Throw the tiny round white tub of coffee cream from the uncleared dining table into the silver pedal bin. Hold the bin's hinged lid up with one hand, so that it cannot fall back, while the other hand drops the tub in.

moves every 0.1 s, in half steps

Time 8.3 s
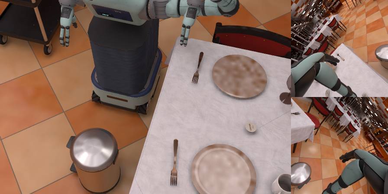C556 R432749492500600500474500404080t513490603i518589604m503590605e375726549 L544749495500600500526500596080t513510603i518411604m503410605e593757547

R498498502 L498496502m500501500
R496506500502502498500t500506501i500494501m500494500 L502500500t500494501i500506501m500506500
R490520496504504494500t500511501i500489501m500488500 L506504496500498500500t500489501i500511501m500512500
R480542489506506488500t500511501i500488501m500488500 L514514488500496500500t500492501i500512501m500512500
R469566481509510482500t500512500i500489500m500488500 L521522477498492500500t500495500i500504500m500505500e506516504
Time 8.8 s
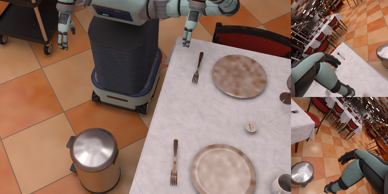C556 R430756490507600504470506405065t513500605i518577606m503578605e372730548 L546752492500600500524500597066t513501605i518422606m504422605e594758548

R465584477513514478500t500511500i500489500m500488500 L529528471498492500500t500499500e508518508
R463590475515516478500t500512500i500489500m500488500 L535530467498492498500t500494500i500502500m500501500
R461592477515516478500t500513500i500489500m500488500 L539532465500490498500t500497500i500502500m500502500
R461594479513518478500t500503500i500499500m500499500 L541532463500490500500t500497500
R461594479513518478500t500507499i500497499m500498499 L543530461498490500500t500493500i500504500m500504500
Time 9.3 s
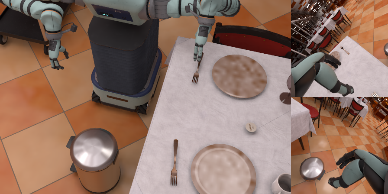C556 R420783483529595515459526413038t513514605i518565606m503565605e361745546 L557762482500600500516500599061t513497605i518424606m504423605e597762551

R463594481515518480500t500501500i500496500m500497500 L545528459498490500500t499500500i500501500m500501500
R463596483515520480500t500503500i500495500m500495500 L549530456498490498500t500501500
R463596483513522480500t500502500i500498500m500499500 L551530456498490498500i500498500
R463596483513522482500t500508499i500496499m500498499 L551530454498490500500m500499500
R464596485513520482500t500501500i500499500m500499500 L553528454498490500500
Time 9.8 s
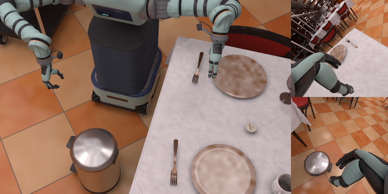C556 R411810477550584520450547427028t513520604i518560605m503561605e354761545 L571771469500600500506500600060t513497605i518424606m504424605e597764552

R464596487513522484500t500504500i500496500m500498500 L555528452496488498500
R466596489513524484500t500497501i500501501m500500501 L555528452496488498500
R468598491513524484500t500498500 L555528452498490500500
R468598491513526484500i500502500 L556528450498490500500
R468598491511526484500 L556530450498488498500
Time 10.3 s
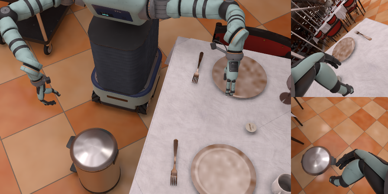C556 R403837474567572517445564447029t513518604i518560606m503561606e351776545 L587780454500600499496501600060t513497605i518424606m504424605e596764547

R470598493512528486500 L557530452498488498500
R472600495512530486500 L557530452496488498500
R472598495512530486500 L557530452496486498500
R476596495510530486500 L553530454498486498500
R478594497510532488500 L549528456498488498500
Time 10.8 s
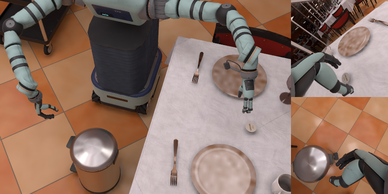C556 R396865471580560505443577471030t513518604i518560605m503561606e353792544 L602790441500600499485501599060t513497605i518424606m504424605e591761538

R480592499508534488500 L543530461496488500500
R484588499508534488500 L539530465496488500500
R488584498506534490500 L535528471498488498500
R492580500504534490500 L529528475498488498500
R496576500504534490500 L521526481496488498500
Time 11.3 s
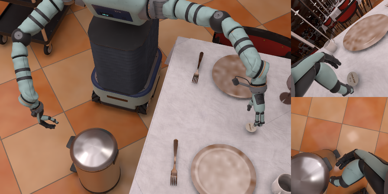C556 R392889470584551482447585494030t513518604i518560605m503561606e358809545 L613800432501600498474503597060t513497605i518424606m504424605e583760526

R498572500502536490500 L514522488498490498500
R502566500500536490500e532548499 L508518492498492500500
R506562500500534490500e534546499 L502514496498492500500
R510558500498534490500e536548501 L500510500500494500500
R514554500496536490500 L498508502500496500500
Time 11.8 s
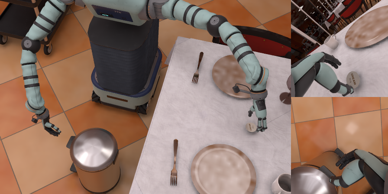C556 R393908468579543455457590510030t513518604i518560605m503561606e366822546 L615805429501600497467503595060t513497605i518424606m504424605e580762522

R516546499496534492500 L498504504
R516536499496530492500 L498500504498498500500
R514524500496522494500
R510514502496514496500
R504504502
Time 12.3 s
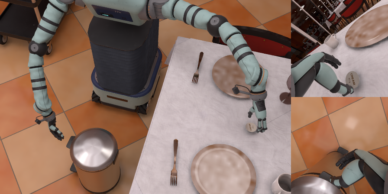C556 R396916467570537438465592516030t513518604i518560605m503561606e372830547 L615806429501600496466504594060t513497605i518424606m504424605e580762522

L496496506
R502496502500502500500
hold
hold
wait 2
R500494504
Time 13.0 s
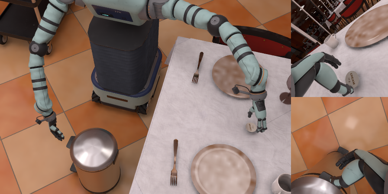C556 R396917467569537438465592516030t513518604i518560605m503561606e373830547 L615806429501600496466504594060t513497605i518424606m504424605e580762522

R500490504 L496492506
R500490504 L494490508
hold
R502494504
hold
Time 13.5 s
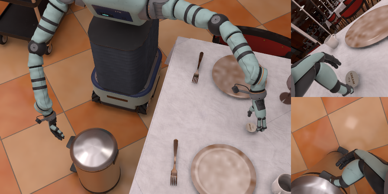C556 R397916468569537438465592516030t513518604i518560605m503561606e371829548 L615806430501600496466504594060t513497605i518424606m504424605e581762523

hold
R506504502 L496500506
R514512500 L494508506502500500500
R528518497 L494522506
R538518495498500500500 L494532506502500500500
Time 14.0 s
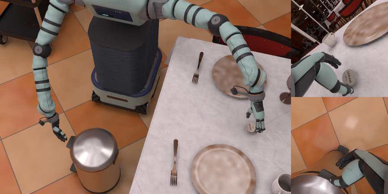C556 R401920467569536438466593516030t513518604i518560605m503561606e377832547 L614810430501600497466503594060t513497605i518424606m504424605e581762523

R538510495 L496532504
R532502495 L498528504
R524496495 L496518506500502500500
R512494500 L496510506e492500488
R506494502e514502496
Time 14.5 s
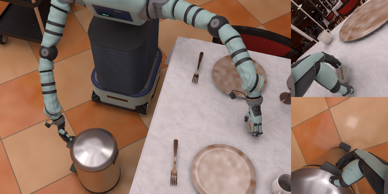C556 R407921465569536438465593515030t513518604i518560605m503561606e384834545 L614817430501600498467502594060t513497605i518424606m504424605e581763522

Re504502496
hold
hold
hold
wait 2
R500494506
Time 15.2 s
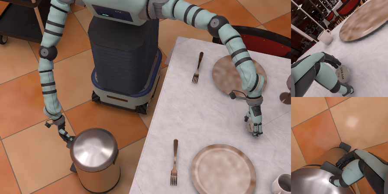C556 R407921465569536438465593515030t513518604i518560605m503561606e384834544 L614817430501600498467502594060t513497605i518424606m504424605e581763522

hold
hold
hold
Rt500505500i500495500m500494500 Lt500495500i500505500m500506500
Lt500489500i500510500m500511500
Ri500495500m500494500 Lt500488500i500511500m500512500
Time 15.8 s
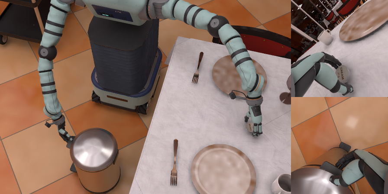C556 R407921465569536438465593515023t513521604i518557605m503557606e383834544 L614817430501600498467502594052t513493605i518428606m504429605e581763522

Rt500504500i500495500m500494500 Lt500489500i500511500m500512500
Rt500504500i500495500m500494500 Lt500490500i500510500m500505500
Ri500495500m500494499 Lt500501500i500506500
Rt500503500i500494500m500494499 Lt500499499i500502499
Rt500504500i500494500m500494500 Lt500494499i500504499m500503499
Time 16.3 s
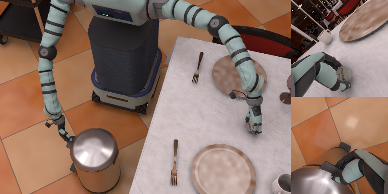C556 R407921465569536438465593515010t513526604i518550606m503549605e383834544 L614817430501600498467502594037t513487605i518438606m504437606e581763522

Rt500504500i500494500 Lt501488498i500505499m500504499
Rt500504500i500494500m500495500
Rt500504500i500497500 Lt501488498i500507499m500505499
Rt500501500i500497499m500499499 Li499508498
Rt500505499i499494498m500499499
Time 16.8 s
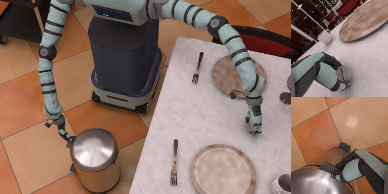C556 R407921465569536438465593515003t513528605i518546607m503544606e383834545 L614817430501600498467502594034t513485604i518438605m503438605e581763522

Rt501510497i499492497m500498499
Rt501513495i499492496m500497498
hold
Rt501512496i500493497m500498499 L498488504
L498476504
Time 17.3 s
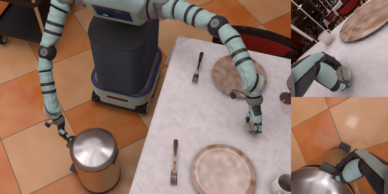C556 R407921465569536438466593515002t513528605i518543606m503542604e383834545 L614816430501600498467502594034t513485604i517438605m503439605e581763522

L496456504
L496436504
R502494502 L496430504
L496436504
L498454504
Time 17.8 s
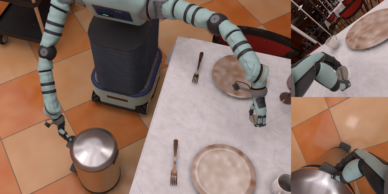C556 R407921465569536437466593515002t513528605i518543606m503542604e383834545 L614801430500600498467502594034t513485604i517438605m503439605e580760522

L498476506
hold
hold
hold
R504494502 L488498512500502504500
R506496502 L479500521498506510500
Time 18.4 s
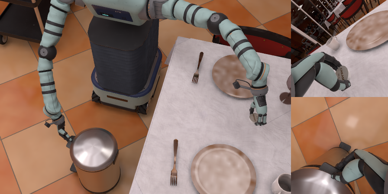C556 R407921465569536438466593515002t513528605i518543606m503542604e383834545 L613800431500600498468502595029t513482604i517441605m503440605e581760523

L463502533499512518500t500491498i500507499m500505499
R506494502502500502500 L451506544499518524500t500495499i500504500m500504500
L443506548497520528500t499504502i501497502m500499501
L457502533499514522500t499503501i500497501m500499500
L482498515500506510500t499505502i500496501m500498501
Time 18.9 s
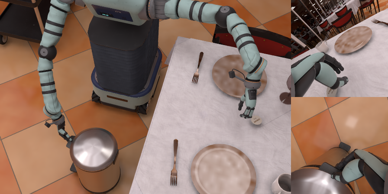C556 R407921465569536438466593516002t513528605i518543606m503542605e383834544 L602801440480598497481499598019t513476604i518445605m503443605e590762536

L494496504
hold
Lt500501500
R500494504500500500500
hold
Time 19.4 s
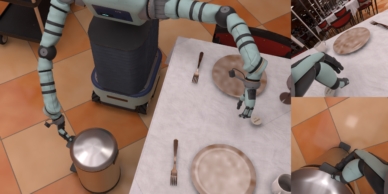C556 R407921465569536438466593516002t513528605i518543606m503542604e383834545 L601802440479598498481498598023t512479604i517443605m503443606e590762536

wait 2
R502494502 L498494504
L502496504500500498500t500505500i500494500m500494500
Rt501513496i499494497m500499500 L510498504t500511500i500488500m500489500
L518498501500498496500t500516500i500484500m500486500
R502496504 L526500501500498494500t500515500i500486500m500486500
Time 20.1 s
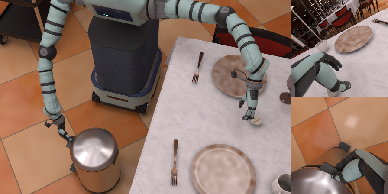C556 R407921465569536438466593516002t513528605i518543606m503542605e383834545 L605802440481598498481499598047t512490605i517430605m503431606e590762535

L532500501500498494500
L534500501500496494500
L532500503500496492500
L532500503500496490500
L532502501500496488500
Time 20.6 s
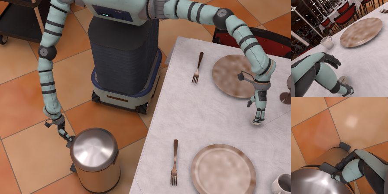C556 R407921465569536438466593516002t513528605i518543606m503542605e383834545 L615804439488599497478500597061t512498604i517424605m503424606e587761531

L530506501502494486500
L524514503502494486500
L516522503500494486500
L510528504500494488500
L504530504500496492500
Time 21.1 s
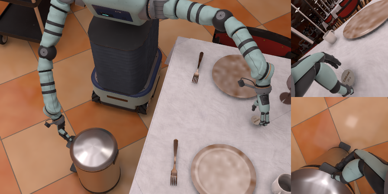C556 R407921465569536438466593516002t513528605i518543606m503542605e383834545 L621810439500600498472502596061t512498604i517424605m503424606e587762530

L500528504
L498526504
L496520504
L496510504
L498502506
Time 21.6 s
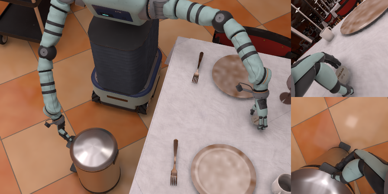C556 R407921465569536438466593516002t513528605i518543606m503542605e383834545 L621817439501600498472502596061t512498604i517424605m503424606e586763529

hold
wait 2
Lt500494500i500506500m500505500
Lt500488500i500511500m500511500
Lt500488500i500512500m500512500
Lt500489500i500512500m500512500
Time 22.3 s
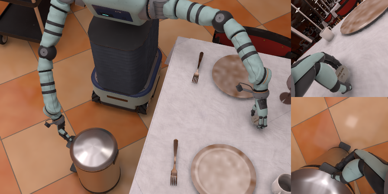C556 R407921465569536438466593516002t513528605i518543606m503542605e383834545 L621817439501600498472502596043t512489605i517433605m503433606e586763529

Lt500490500i500505500m500506500
Lt500499500m500506500
Lt501499499i500502499m500501499
Lt501495499i500506499m500502499
Lt501489498i500507498m500502498
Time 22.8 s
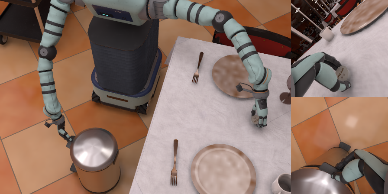C556 R407921465569536438466593516002t513528605i518543606m503542605e383834545 L621817439501600498472502596035t513486604i517438605m503438605e586763529

Li500506499
L496488504t500489498i500507499m500504499
L496474504
L496456504
L498438506
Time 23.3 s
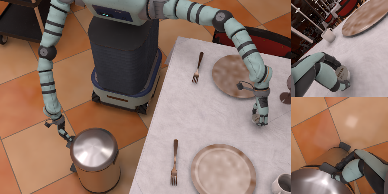C556 R407921465569536438466593516002t513528605i518543606m503542605e383834545 L621813439501600498472502596033t512485604i518439605m503439605e587762530

L498430506
L496434504
L496452504
L496476504
hold
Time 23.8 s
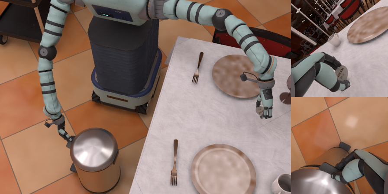C556 R407921465569536438466593516002t513528605i518543606m503542605e383834545 L621799439501600498472502596033t512485604i518439605m503439605e586760529

hold
R502494502 L488498510500504504500
R504494500500500502500 L477500519498508510500
L461504527497514516500
R504492502 L447506534497520522500
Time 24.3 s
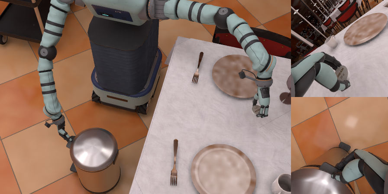C556 R407921465569536438466593516002t513528605i518544606m503542605e383834544 L617801441494600497478502598033t512485604i518439605m503439605e590762534

L439506534497522528500
L435508532497524530500e515512532
L433506528497524530500
L431504524497526530500
L427502518497526528500
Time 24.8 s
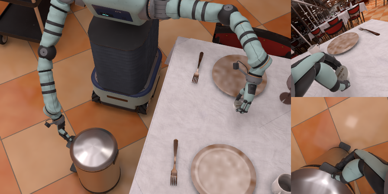C556 R407921465569536438466593516002t513528605i518544606m503542605e383834544 L599803448468595498500502600033t512485604i518439605m503439605e595767543

L422498510497526528500
L414494503497528528500e495512482
L406492495497530524500e493516470
L397488485497528518500e487506462
Rt500513495i499494497m501498498 L395482481498524512500t502490499i499507499e483498457
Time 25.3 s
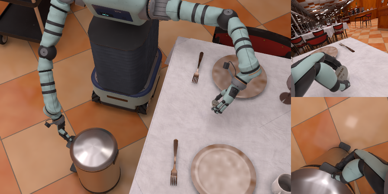C556 R407921465569536438466593516002t513528605i518544606m503542605e383833544 L574802447449586506524507597033t512485604i518439605m503439605e594771539

L401482481500520506500e479490457
L405482483500516500500e477480459
L406484489500512494500e481486465
L400486495500510488500e487512464
R504482500500498502500m500499500 L392490503499508482500e487524464
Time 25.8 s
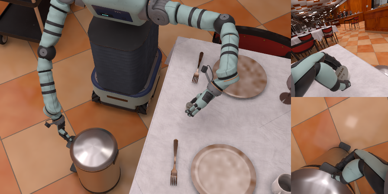C556 R407921465569536438466593516002t513528604i518544606m504542604e383833544 L547800442453587515539505592033t513485604i517439605m503439605e589769529

R504470500502496504500 L388496510501506478500
R506454500504492504500 L389502518501502474500
R510438498506490504500 L391508525501500474500
R514424496508488506500 L397514533499500474500
R520418495510488508500 L401520537499498474500t500489498
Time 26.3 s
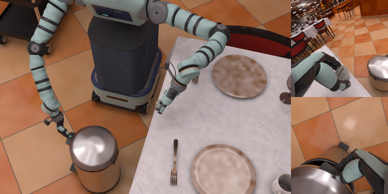C556 R409909464572541444461591518001t513529604i518542605m504543605e372821540 L518803447476595517541494591033t513485604i517439605m503439605e584774518

R524418493512488508500 L403524543501498474500
R526420493512486506500t502513496i499497498m500498499e495440468 L403530547501498474500
R530424491510486506500 L408534549501496476500
R532428491508488506500 L412538551501496476500
R536432491508488506500 L414542555499496478500
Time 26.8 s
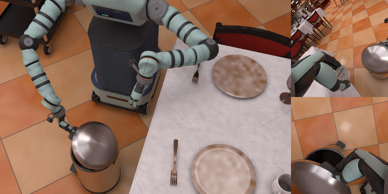C556 R416890462574551457454586522001t513529604i517542605m504544605e370804533 L493813460500598518536483592033t513485604i517439605m503439605e569780503

R538438491508488506500m500496498 L416544555499496480500
R538442491508490504500 L420548553501496480500
R540446489508490504500 L422552553499496480500
R542448489508490506500 L424556552497494482500
R544450489508490506500 L426560550497494482500
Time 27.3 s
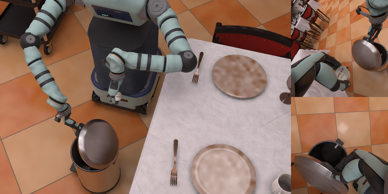C556 R427875459575558468447582524001t513529604i517542605m504544605e376796526 L471828474518597517528478594033t513485604i517439605m503439605e545784490

R548452486508490504500 L427566548499496484500
R548454486508490504500 L429568546498496486500
R548458486508490504500 L435572542496494488500e402546497
R550462488506490504500 L439578536496494488500t499490498e408556507
R546468489506492504500 L443584528494496490500
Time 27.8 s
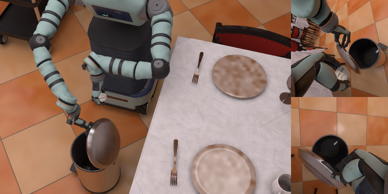C556 R440865455575563480442577525002t513528604i517542605m504544605e390792520 L453848485531594516519477595033t513485604i517439605m503439605e517793487

R540472491506492504500 L449588522492496492500
R532476493504494502500 L454592513492496496500
R526482495502496502500 L462596501492496498500
R518486497 L472596487490496500500
R510490502500498498500 L479598475488496504500
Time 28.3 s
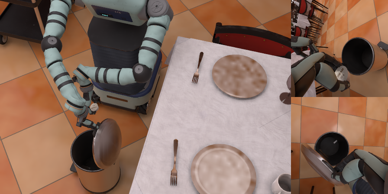C556 R448861452574566487438574525003t513528605i517543606m504544606e402792518 L441875486536593511514483598033t511485604i517439605m503439605e500809495

R504492504 L489596462486498506500
R502494504 L498592452486498506500
L506584444486500508500t502489499m501503500
L512578440486500510500
L514566442488500510500
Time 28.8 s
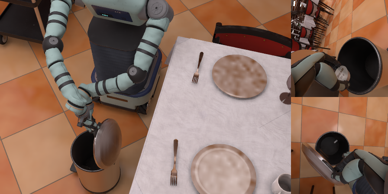C556 R449861452574566488438574524003t513528605i517543606m504544606e403792518 L440900472532595500512495599033t512485604i517439605m504439606e495822504

Rt501514495i500496498m500494497 L516550447490500510500
L515534462492502508500
L511520474494502504500
L510508486
L506500496498500502500
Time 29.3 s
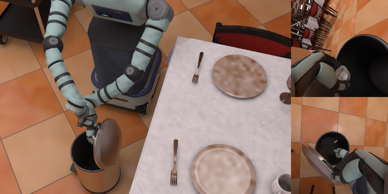C556 R449861452574566488438574524003t513527605i517543606m503544606e403792518 L442909462527596495513502599033t512485605i517439605m504439606e493825508

hold
hold
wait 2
R500496504 L504496502
L506496502
L506496502
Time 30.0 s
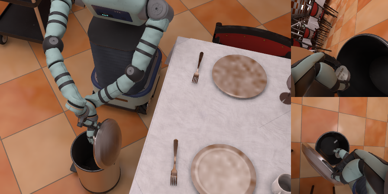C556 R449861452574566487438575524003t513527605i517543606m503544605e403792518 L442910462527596494513502599033t512485605i517439605m504439606e493826508

hold
hold
Lt502490498m500503499
Lt501496500i500503500m500501500
Lt500501500i500499500m500499500
Li500499500
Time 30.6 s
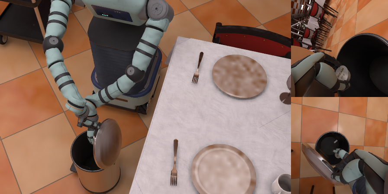C556 R449861452574566488438575524003t513527605i517543605m503544605e403792518 L443910462527596494513502599035t513486605i517438606m504438606e494826508

Lt499501500i500498500m500498500
Lt500502500i500498500m500497500
Lt500504500i500496500m500496500
Lt500509500i500491500m500490500
Lt500509500i500490500m500490500
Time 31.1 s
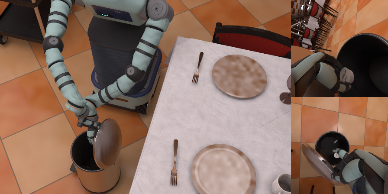C556 R449861452574566488438575524003t513527605i517543605m503544605e403792518 L443910462527596494513502599044t512490605i517433606m504433606e494826508

Lt500505500
Lm500497499
hold
hold
hold
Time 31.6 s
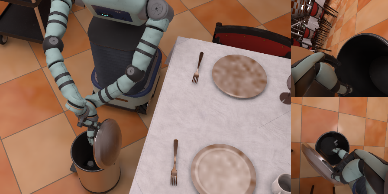C556 R449861452574566488438575524003t513527605i517543606m503544605e403792518 L443910462527596494513502599057t512495605i517426606m504426605e494826508

R500498506 L496488514e496494500
L491480530e500492496
L484470553e506494494
L478460571e506498494
R494500508500502496500 L475454581e502498498
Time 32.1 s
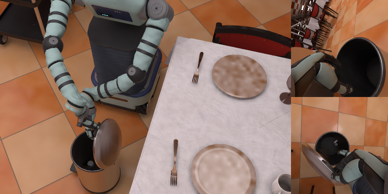C556 R448861452574566487438575524003t513527605i517542605m503544605e403792518 L439904472526596494513503599057t512495605i517426606m504426605e495824506

R482504511498504496500 L475452585e496500504
R461516517494506494500 L475452585e490504508
R443526524492510492500 L475454581e486504510
R433536528490514492500 L480462567
R431544528490514492500t500514496i500498499m500495497e431518526 L486468550
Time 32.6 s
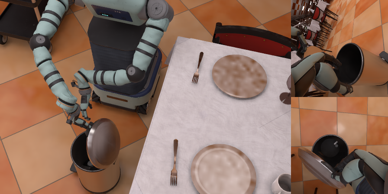C556 R437867456576561477444579525002t513528604i517542605m504543605e386793522 L433893493526596494513503599057t512495605i517426606m504426605e494825507

R435552526490512492500e443526528 L489476540
R439556526488512492500 L491482530
R443562524488514492500 L495488520
R449564522490514492500 L496490512
R455570519490514494500 L500492508
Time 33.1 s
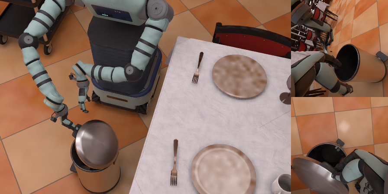C556 R420884461576552462453585522001t513529604i518541605m503543604e371801531 L430889500527596494513502599057t512495605i517426606m504426605e492826509

R459574517488514494500
R465576517488514494500
R470578515490514494500
R478576511490514494500
R486574508490512494500
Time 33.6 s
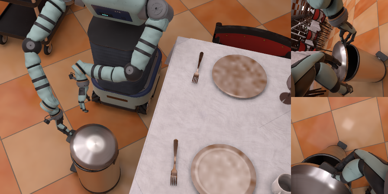C556 R409905464573543447461590519001t512529604i518542605m503543604e371818539 L430889501527596494513502599057t512495605i517426606m504426605e492826509

R492564506490512496500
R496556506492510498500t500509497i500499499m501496498
R500544504494508498500t500503499m500499499
R502534502496508498500t500499500i500499500m500501500
R504522502496506500500t500499500i500501500
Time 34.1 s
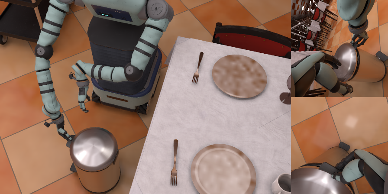C556 R407920465570537439466593516002t512528604i518544606m503543604e381833544 L430889501527596494513502599057t512495605i517426606m504426605e492826509

R504510504t500499500m500502500
R498502506t500498500i500502500m500503500
R488496506t500495500i500505500m500507501
R472492511t500489500i500518499m500512501
R458486515t500488500i500522498m500512501
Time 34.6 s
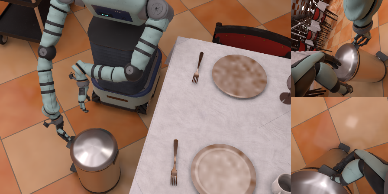C556 R404922466569536438465593515014t512522605i518548607m503550605e382834546 L430889501527596494513502599057t512495605i517426606m504426605e492826509

R449478520t500493500i500516498m500510501
R439470524t501500500i500506499m500506500
R437456522t500503500i500499500e435470520
R445444520e435458518
R458434515t500501500i500498500e438452516
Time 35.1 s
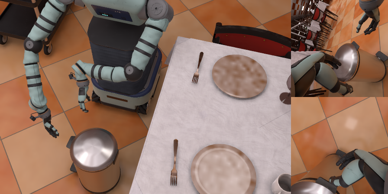C556 R388913471569537438465592516030t513518605i518562605m503560605e364827552 L430889501527596494513502599057t512495605i517426606m504426605e492826509

R472430511e448452512
R486444506e466462505
R496462504
R502478502
hold
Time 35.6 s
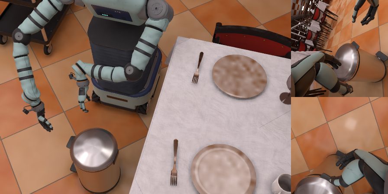C556 R383902473569536438465592516030t513518605i518561605m503560605e355817554 L430889501527596494513502599057t512495605i517426606m504426605e492826509

hold
hold
hold
hold
hold
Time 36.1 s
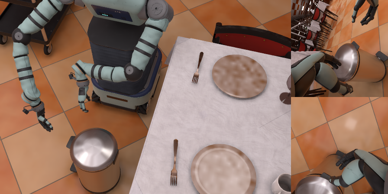C556 R384902473569536438466593515030t513518605i518561605m503560605e355817554 L430889501527596494513502599057t512495605i517426606m504426605e492826509

hold
hold
hold
hold
hold
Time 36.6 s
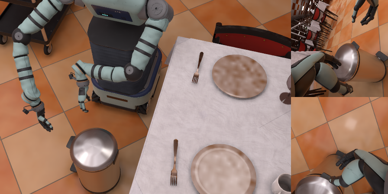C556 R384902473569536438466593515030t513518605i518561605m503560605e355817554 L430889501527596494513502599057t512495605i517426606m504426605e492826509

done
